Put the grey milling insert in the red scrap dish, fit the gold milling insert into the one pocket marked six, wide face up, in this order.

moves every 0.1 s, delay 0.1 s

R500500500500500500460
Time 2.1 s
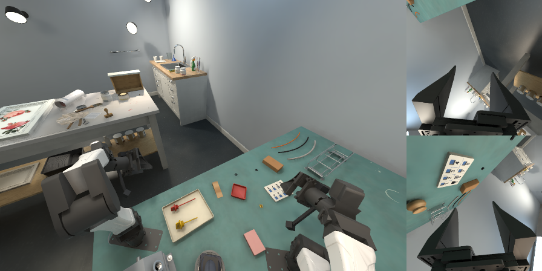C538 R591640330503549587412460526075 L429641358555555563421559517075

R504502500497497494460
R510505501492493485462
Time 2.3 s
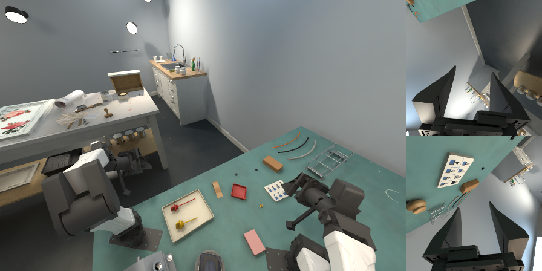C538 R591640330503550587412460526041 L429641358555555563421559517075

R516510504485485472500
R521512509478475459500
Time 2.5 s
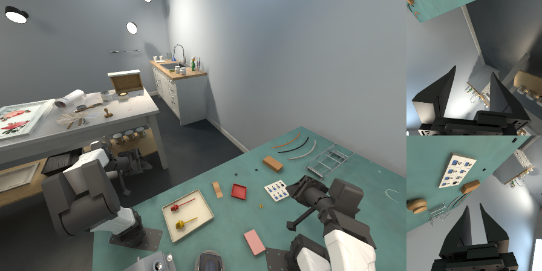C538 R592642330502554584409466524024 L429641358555555563421559517075

R524512512475466449500
R526512513474459444500
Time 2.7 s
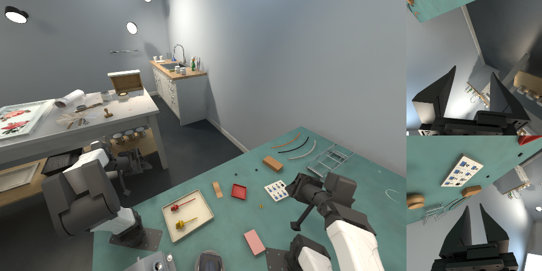C538 R593644332500563578402485513024 L429641358555555563421559517075

R526511512475455442500
R525511511475452442500
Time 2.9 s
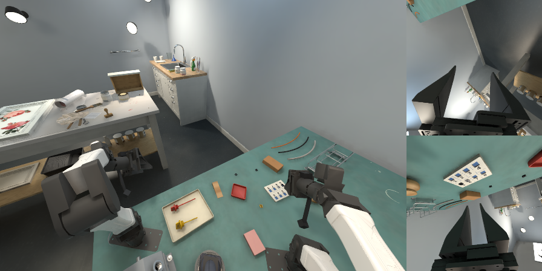C538 R595646335501571570401509493024 L429641358555555563421559517075

R522509512475450443500
R520506514475449444500
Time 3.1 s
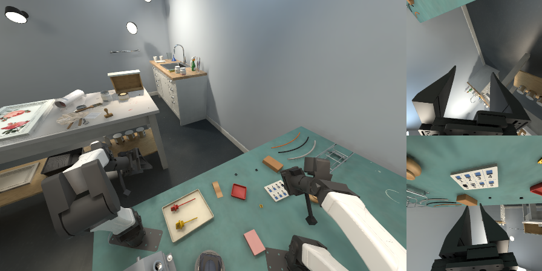C538 R597649336504578562410530468024 L429641358555555563421559517075

R518504515474448445500
R518503516473447447500
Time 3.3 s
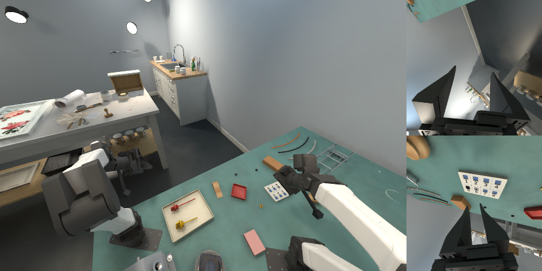C538 R598651338509584554429543444024 L429641358555555563421559517075

R516503517471447448500
R515504518468447450500
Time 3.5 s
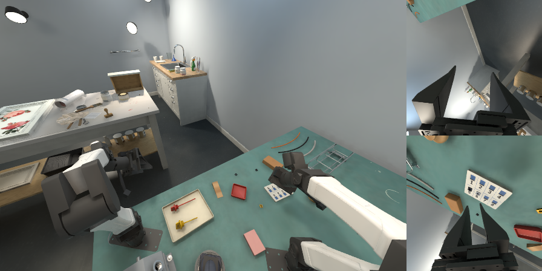C538 R599652340516587546455548425024 L429641358555555563421559517075

R512506519466447452500
R510508520464448455500
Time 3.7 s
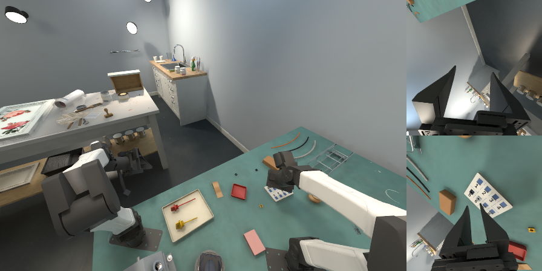C538 R600655343525590537485541410024 L429641358555555563421559517075

R507511517465453460500
R504514514468460467500
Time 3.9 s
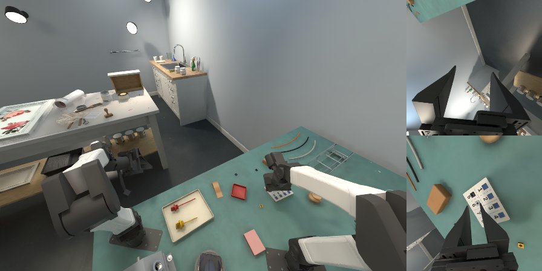C538 R600657345534590528512526404024 L429641358555555563421559517075

R502515510474471476500
R501514507482482486500
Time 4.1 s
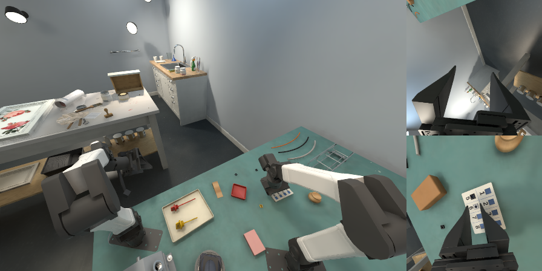C538 R600661346541589521530509405024 L429641358555555563421559517075

R501509506490491492500
R501503505495496496500
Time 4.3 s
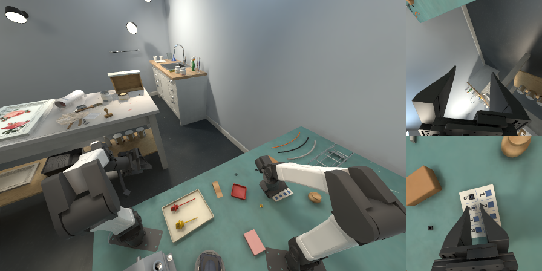C538 R600663346544588517536500407024 L429641358555555563421559517075

hold
hold
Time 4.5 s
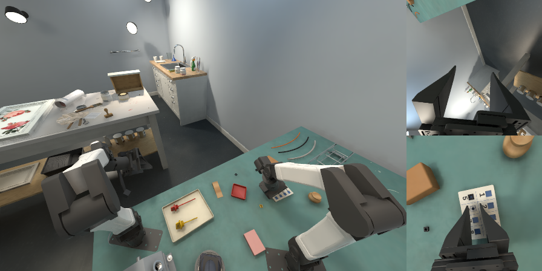C538 R600664346544588516536499407024 L429641358555555563421559517075

R500497505
hold
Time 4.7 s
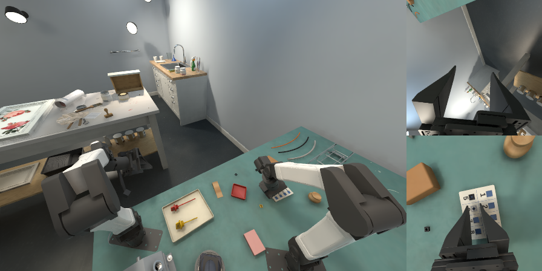C538 R600664347544588516536499407024 L429641358555555563421559517075

hold
R499503507500499500500
R498508509499499502500
R499513506498499502500
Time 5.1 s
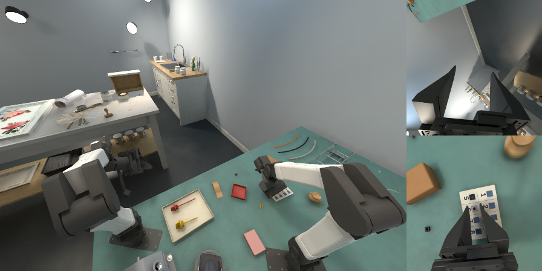C538 R600664347544588516536499407024 L429641358555555563421559517075

R499516503497499502500
R499513501
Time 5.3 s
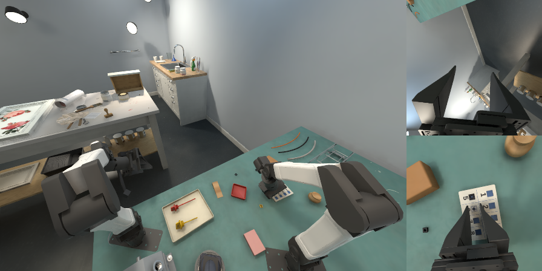C538 R600666347544589514536497407024 L429641358555555563421559517075

R500509500498499501500
R500504501499499501500
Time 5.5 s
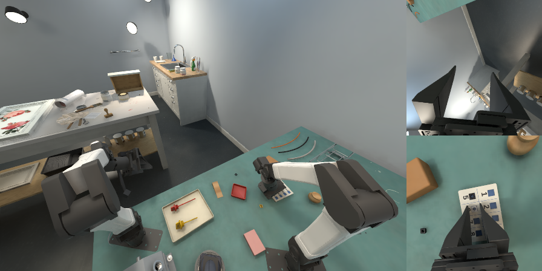C538 R600666347544589514537497407024 L429641358555555563421559517075

R500499502500500501500
R500498502
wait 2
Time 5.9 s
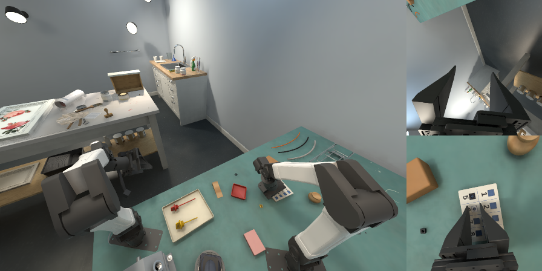C538 R600666347544589514537497407024 L429641358555555563421559517075

R500498502500500500490
hold
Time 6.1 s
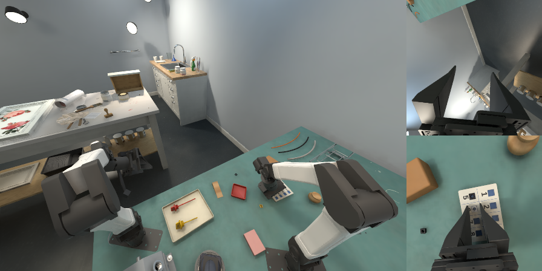C538 R600666347544589514537497407024 L429641358555555563421559517075

hold
hold
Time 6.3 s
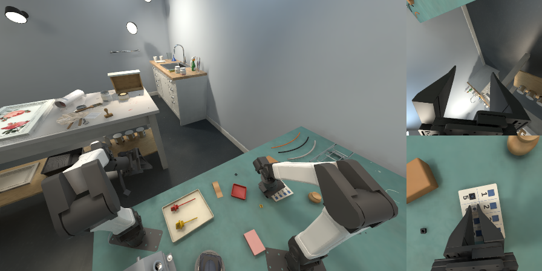C538 R600666347544589514537497407014 L429641358555555563421559517075

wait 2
R500499502500500501497
hold
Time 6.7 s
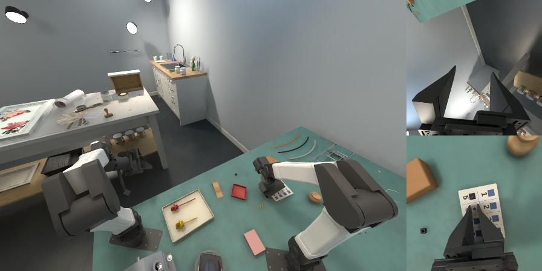C538 R600666347544589514537497407012 L429641358555555563421559517075

R500496503501500501497
R500491504
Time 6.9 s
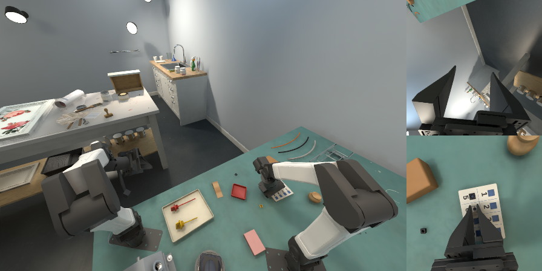C538 R600666347544589514537497407012 L429641358555555563421559517075

R499486505502500501500
R499480505
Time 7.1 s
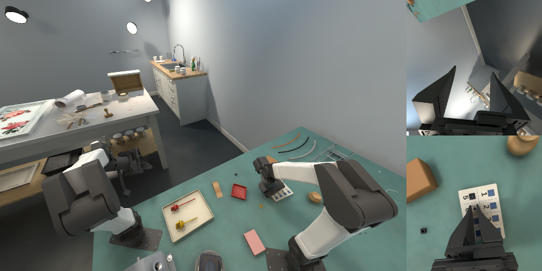C538 R600666347544589514537496407012 L429641358555555563421559517075

R494474502502499501500
R484469496500498503500
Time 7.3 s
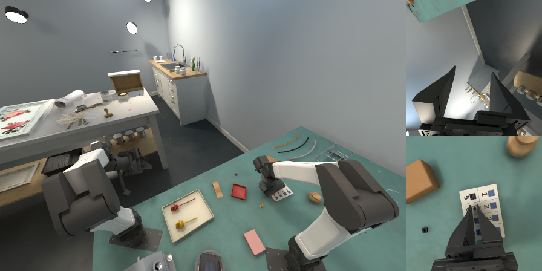C538 R600664348544589515537497407012 L429641358555555563421559517075

R469471492498495504500
R452477491498490505500
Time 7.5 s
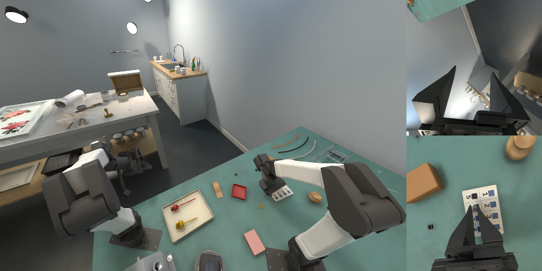C538 R598659348543589516539498408012 L429641358555555563421559517075

R440485492497486506500
R434491492497482506500
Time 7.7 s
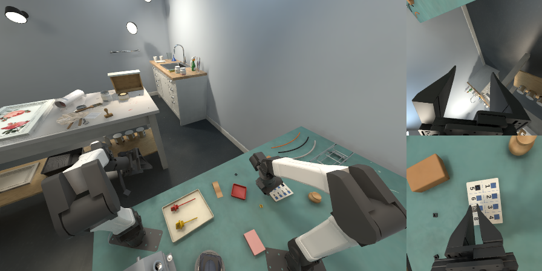C538 R589657347540590519546498411012 L429641358555555563421559517075

R432496492496480506500
R432500492495478505500
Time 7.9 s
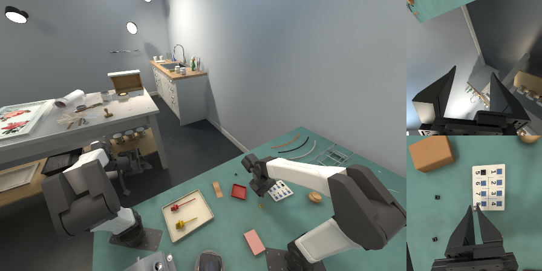C538 R579656346536591521556497417012 L429641358555555563421559517075

R432503492494479505500
R434506492494481504500
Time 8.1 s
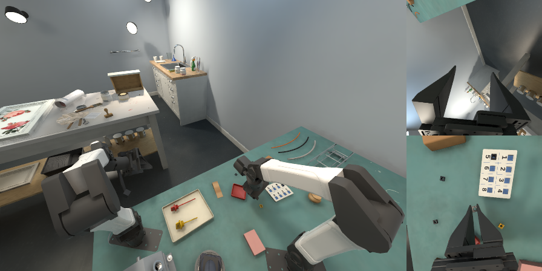C538 R569656345531592524566498425012 L429641358555555563421559517075

R436510495496484504500
R440512498498488505500
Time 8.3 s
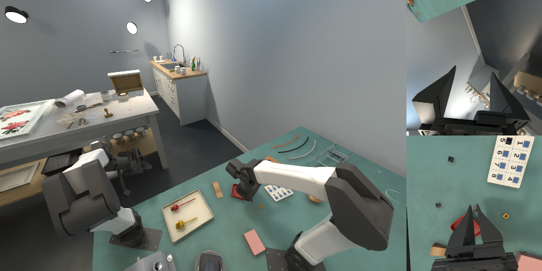C538 R560657345527593525573497432012 L429641358555555563421559517075

R452515499499491504500
R469520499499493502500
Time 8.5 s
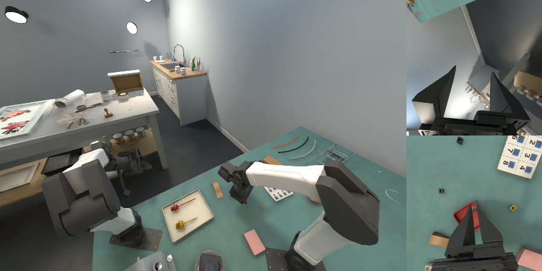C538 R552659344525593525577496437012 L429641358555555563421559517075

R485519499498495501500
R494514498
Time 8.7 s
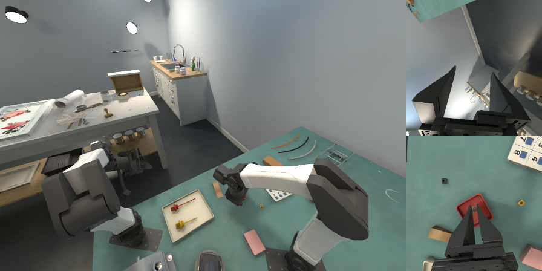C538 R549662344524594526579497439012 L429641358555555563421559517075

R499510497
R500508497498499499500
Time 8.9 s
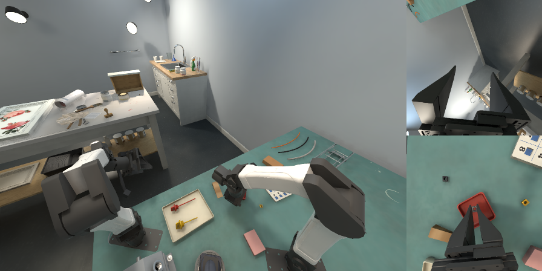C538 R549662344523594526579497439012 L429641358555555563421559517075

R500507497
hold
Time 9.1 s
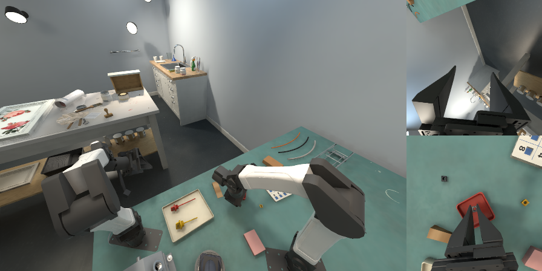C538 R549662344524594525579496439012 L429641358555555563421559517075

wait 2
R500509500500500500500
R500513502502501499500
R502516501
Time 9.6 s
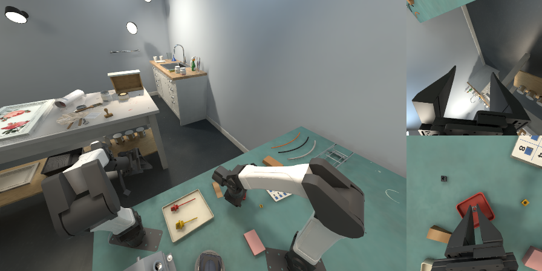C538 R548663344523594526579497439012 L429641358555555563421559517075

R503517499501501498500
R504513499
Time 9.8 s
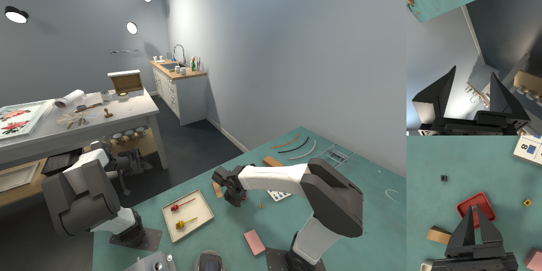C538 R548665344524594526579497439012 L429641358555555563421559517075

R503508500501501498500
hold
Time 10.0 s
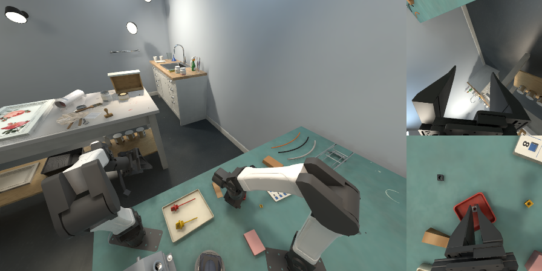C538 R549666343524594526579496439012 L429641358555555563421559517075

hold
hold
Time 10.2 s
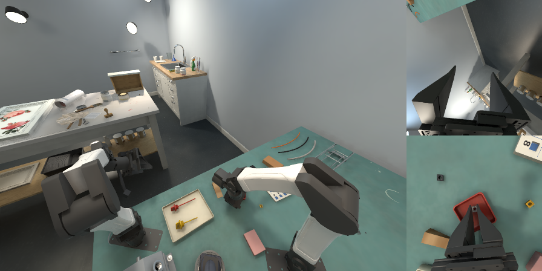C538 R549666344524593526579497439012 L429641358555555563421559517075

R502504499500501498520
hold
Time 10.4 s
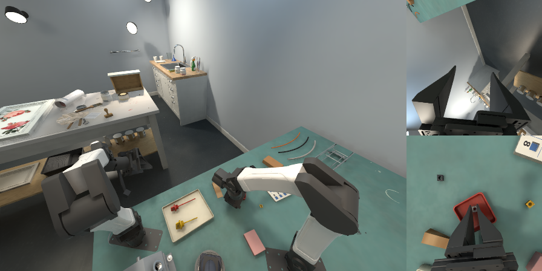C538 R549666344524593526579497439025 L429641358555555563421559517075

hold
hold
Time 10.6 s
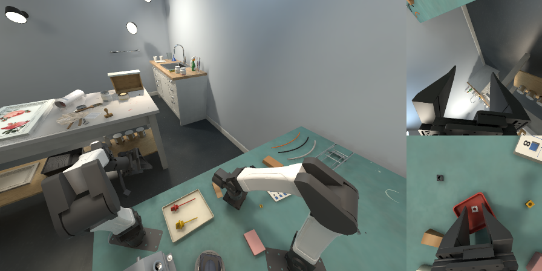C538 R549666344524593526579496439032 L429641358555555563421559517075

R501501500501501499500
R500491502502501500500
R500479502502502501500
R508466492500512501500
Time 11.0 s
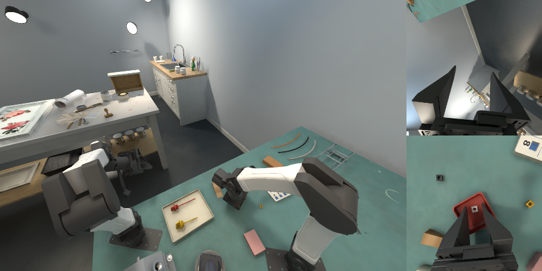C538 R549666343525593525579496439032 L429641358555555563421559517075

R519456480499526501500
R531460466499544501500
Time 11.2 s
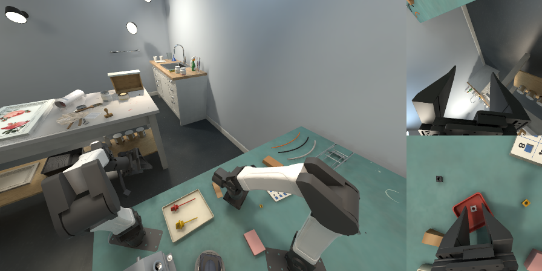C538 R550661343526593525576496435032 L429641358555555563421559517075

R543475451498559499500
R550492442497567496500
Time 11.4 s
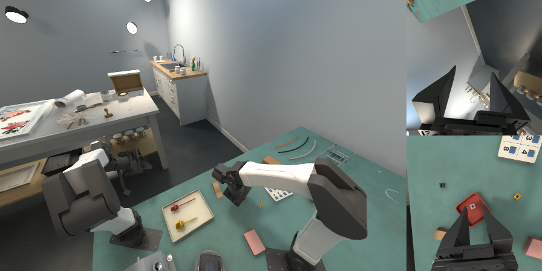C538 R553656340529594520561498421032 L429641358555555563421559517075

R552502441498570494500
R544511451501562494500
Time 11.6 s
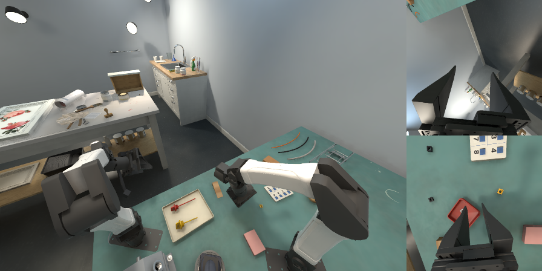C538 R561656332535593509535496406032 L429641358555555563421559517075

R534521461502551495500
R524526472500535495500
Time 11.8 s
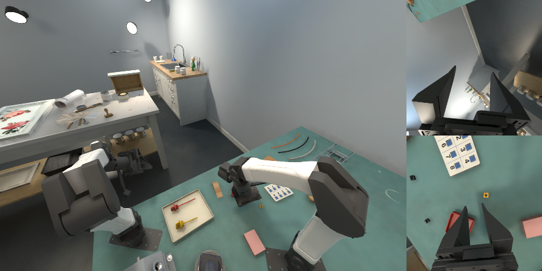C538 R567657327538592500509497400032 L429641358555555563421559517075

R515525482499521496500
R506518492499511499500
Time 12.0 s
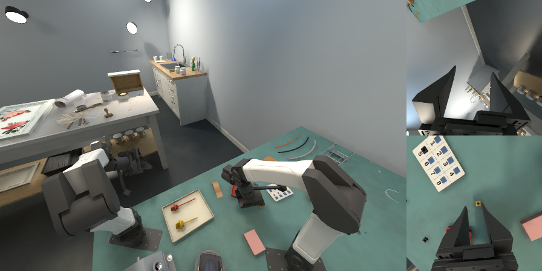C538 R570660323541591494495495400032 L429641358555555563421559517075

R501512497500505500500
hold
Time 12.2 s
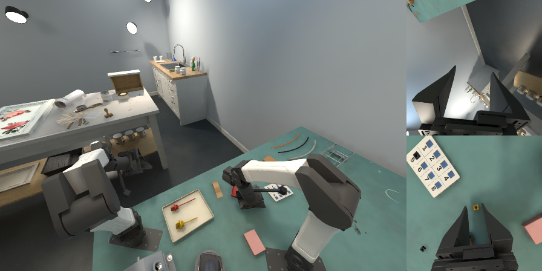C538 R570662323541591493493496400032 L429641358555555563421559517075

hold
hold
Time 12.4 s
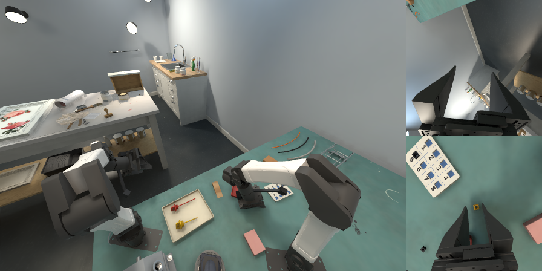C538 R570662323541591493493496400032 L429641358555555563421559517075

hold
R499510498499500501500
R498515500500498501500
R499521501500497500500
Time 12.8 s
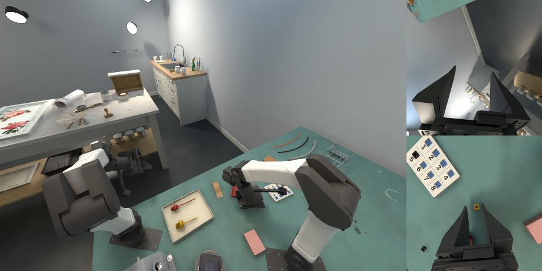C538 R570662323541591494493496400032 L429641358555555563421559517075

R501524502500497499500
R502522501
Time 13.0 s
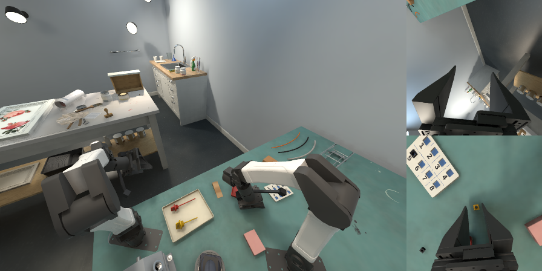C538 R570665323541591494493496400032 L429641358555555563421559517075

R503517500500498498500
R503511500500498498500
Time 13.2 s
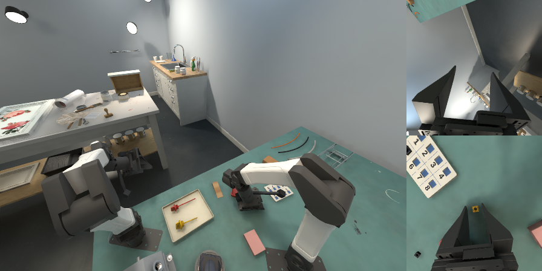C538 R570667323541591494494496400032 L429641358555555563421559517075

R503511499
hold
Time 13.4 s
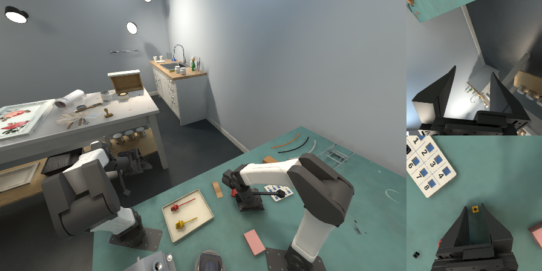C538 R570667323542591494494496400032 L429641358555555563421559517075

R503511499499499499500
hold
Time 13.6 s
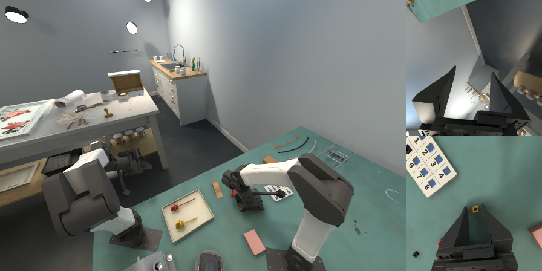C538 R570667323542591495495496400032 L429641358555555563421559517075

hold
R502507499
R501503499500500498500
R502502498502503497500
R502502498505506497500
R503502498505507496500
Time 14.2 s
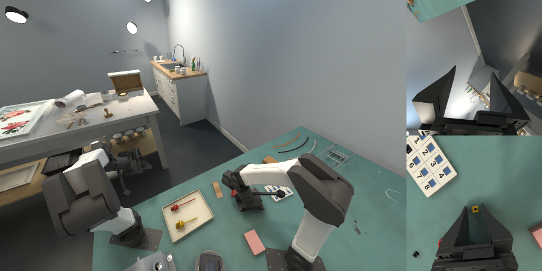C538 R570667323542590495494497400032 L429641358555555563421559517075

R503502498505506496500
R502502498
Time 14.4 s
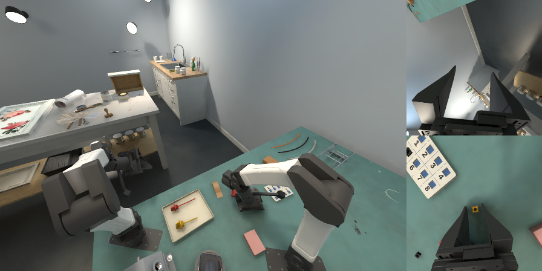C538 R570667323543590496491499400032 L429641358555555563421559517075

R502502498503503497500
R501502499501502499500
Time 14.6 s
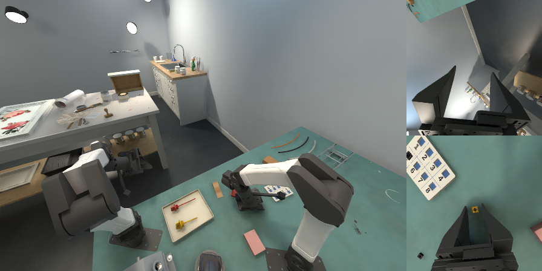C538 R570667323543590496489501401032 L429641358555555563421559517075

R501501499
R501501499500501500500
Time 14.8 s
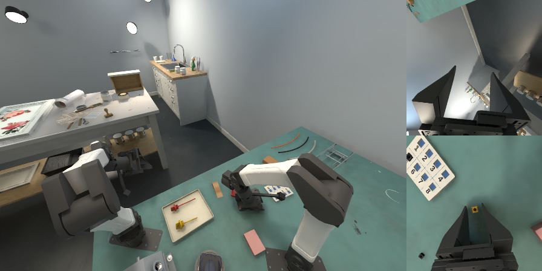C538 R571667323544590496488501401032 L429641358555555563421559517075

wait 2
R500501499500501500479
hold
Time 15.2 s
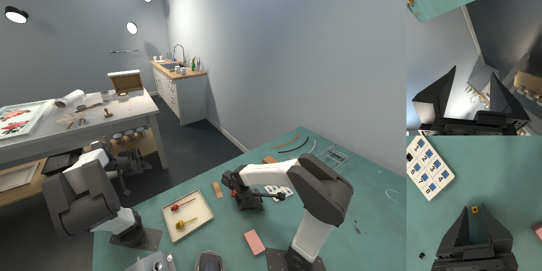C538 R571667323544590496488501401031 L429641358555555563421559517075

hold
hold
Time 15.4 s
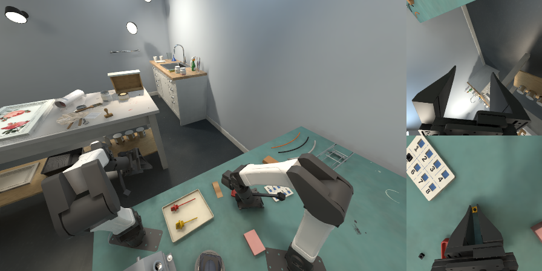C538 R571667323544590496488501401012 L429641358555555563421559517075

R499497501501500501500
R498489502502500501500
R501479507501496502500
R508467513499489502500
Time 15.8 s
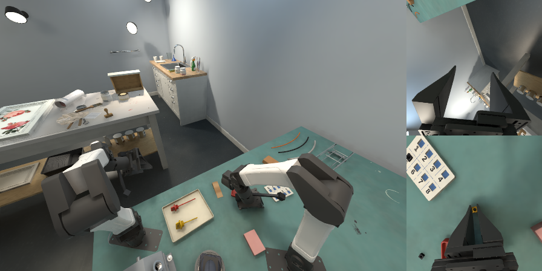C538 R571666323544590496488501401012 L429641358555555563421559517075

R517464526498480504500
R530469539499473505500
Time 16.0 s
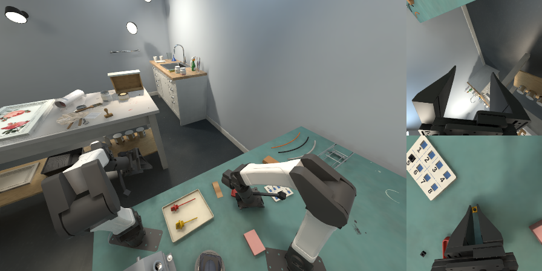C538 R571663324542591498491501400012 L429641358555555563421559517075

R542478549500468504500
R549486555502464502500
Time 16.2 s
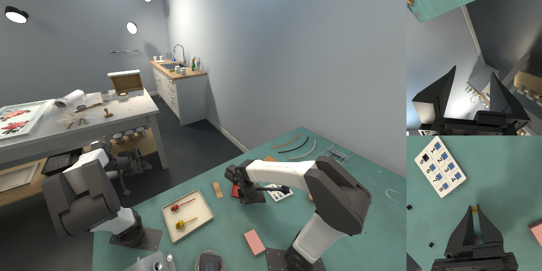C538 R575658329538592501499501400013 L429641358555555563421559517075

R552493556503464499500
R553497554504465496500
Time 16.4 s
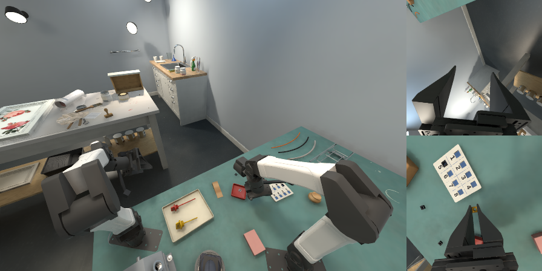C538 R583656335535593507511503401012 L429641358555555563421559517075

R550504548504470494500
R543513540503477494500
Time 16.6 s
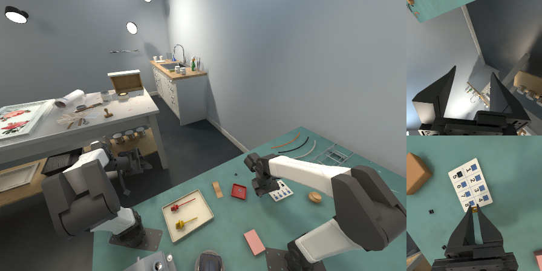C538 R591657341535593512523504403012 L429641358555555563421559517075

R533520527501484494500
R520522515500490496500
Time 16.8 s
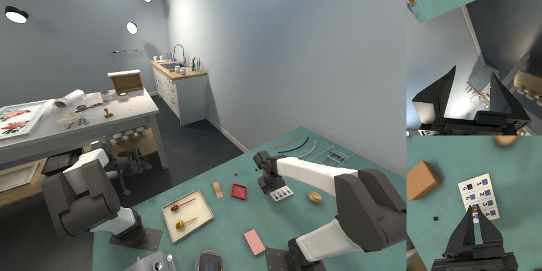C538 R598658345536592516531504405012 L429641358555555563421559517075

R510521506498494497500
R504516500498497498500
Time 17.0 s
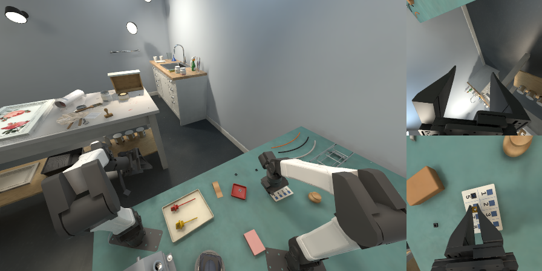C538 R601662347536592517535503406012 L429641358555555563421559517075

R502509499498498498500
hold
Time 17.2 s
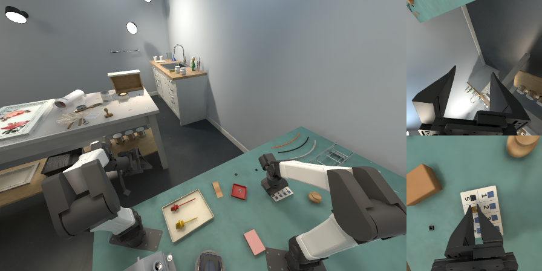C538 R601664347537592516536502407012 L429641358555555563421559517075

hold
hold
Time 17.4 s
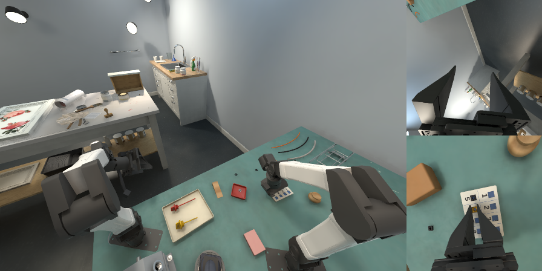C538 R601664347537592517536502407012 L429641358555555563421559517075

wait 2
R501505499500500499500
R499507499500501499500
R499509498
R499511497
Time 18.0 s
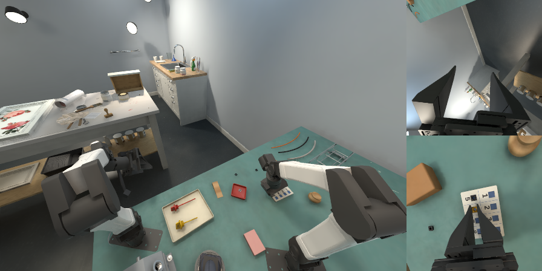C538 R601664348536592517536503407012 L429641358555555563421559517075

hold
R499507497
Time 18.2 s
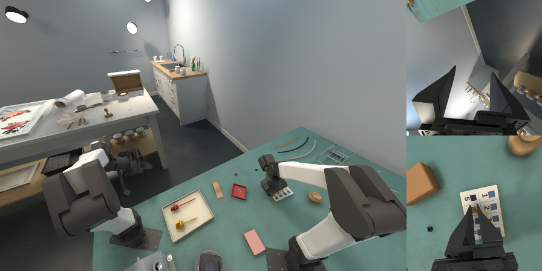C538 R601665347536592516536502407012 L429641358555555563421559517075

hold
R500504498
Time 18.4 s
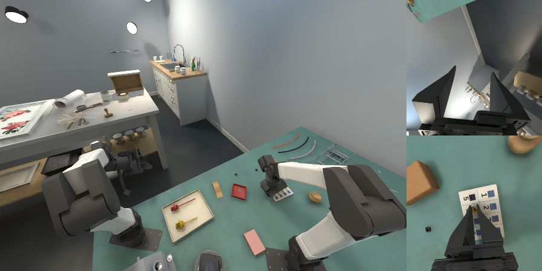C538 R600666347536592517536503407012 L429641358555555563421559517075

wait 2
R501503498499499498500
hold
R500503499498497498500
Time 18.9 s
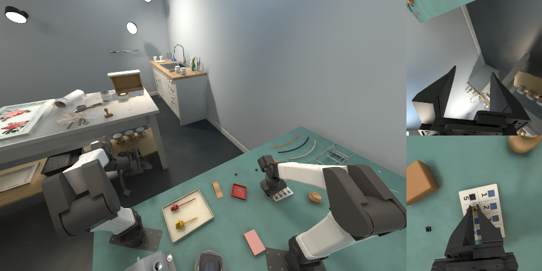C538 R600666347536592517536503407012 L429641358555555563421559517075

R500504499497495498500
R499505499496494498500
R499505499496494498500
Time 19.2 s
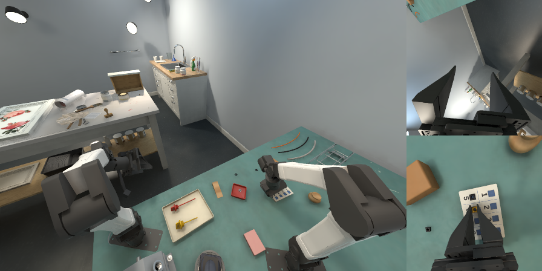C538 R600666347536592517537502407012 L429641358555555563421559517075

R499507499
R499508498497497498500
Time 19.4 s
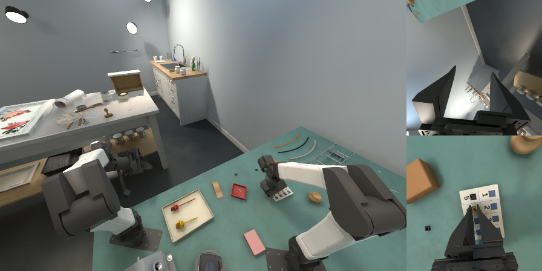C538 R600666348536592517539501408012 L429641358555555563421559517075

hold
hold
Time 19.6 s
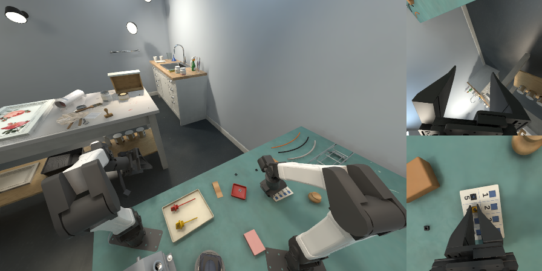C538 R600666348536592516540500408012 L429641358555555563421559517075

hold
hold
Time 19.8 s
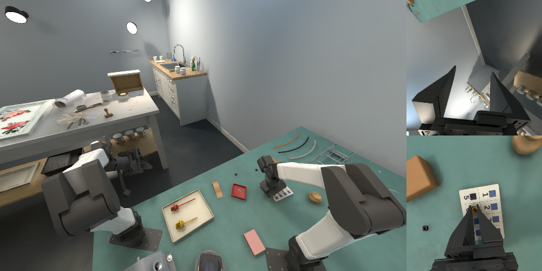C538 R600667347537592516540500408012 L429641358555555563421559517075

hold
R500505498498499499510
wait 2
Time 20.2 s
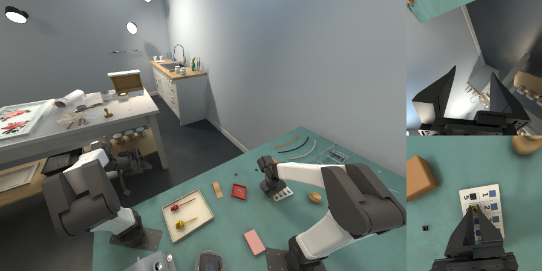C538 R600666348537592516540500408022 L429641358555555563421559517075

hold
R500499499499499499500
R499489501501499499500
R500476497499500499500
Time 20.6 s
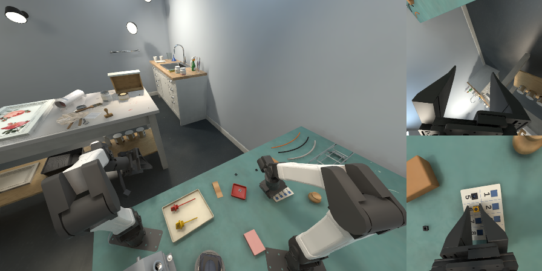C538 R600666348537592516540500408022 L429641358555555563421559517075

R501461487496501497500
R500447482495502496500
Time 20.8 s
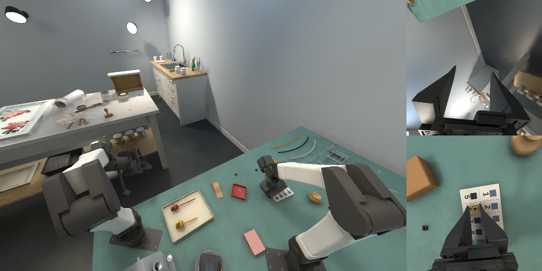C538 R600664347537592515540499408022 L429641358555555563421559517075

R496439481
R494444481497502496500
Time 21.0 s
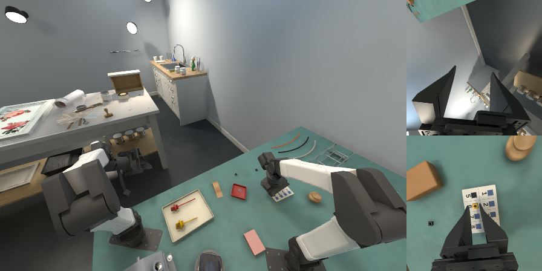C538 R599655346538591515540499408022 L429641358555555563421559517075

R494455485499501497500
R495469489500501497500
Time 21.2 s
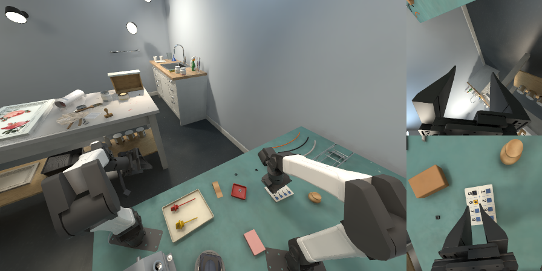C538 R598648345538591516540499408022 L429641358555555563421559517075

R498481494
R500488498501501498500
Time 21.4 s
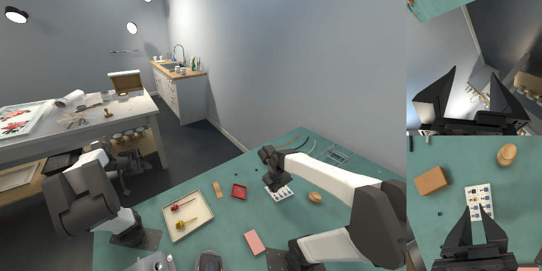C538 R597646343539591515540498409022 L429641358555555563421559517075

hold
hold
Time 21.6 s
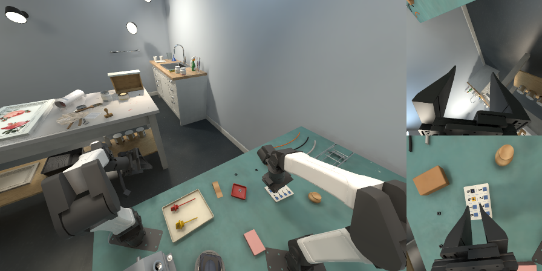C538 R597645343539591514540497408022 L429641358555555563421559517075

hold
hold
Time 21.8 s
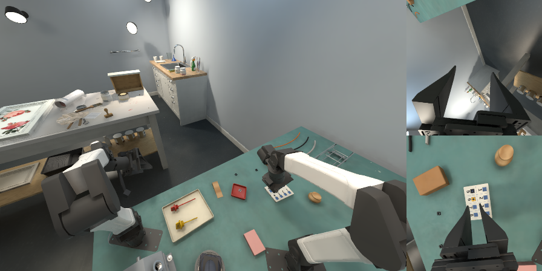C538 R597645343539591514540497408022 L429641358555555563421559517075

hold
hold
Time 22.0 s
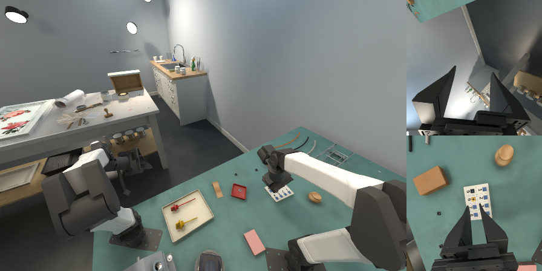C538 R597645343539591514540497408022 L429641358555555563421559517075

hold
hold
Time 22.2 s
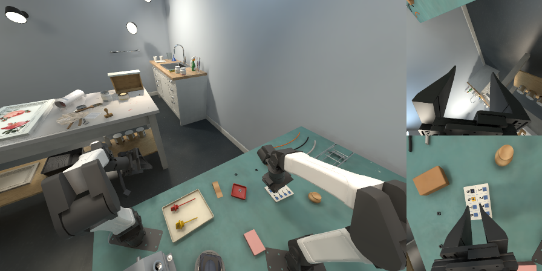C538 R597645343539591514540497408022 L429641358555555563421559517075

hold
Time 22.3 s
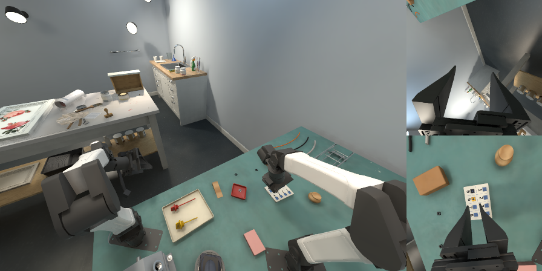C538 R597645343539591514540497408022 L429641358555555563421559517075

hold
hold
hold
hold
hold
hold
hold
hold
hold
hold
hold
hold
hold
hold
hold
hold
hold
hold
hold
R501493502
done
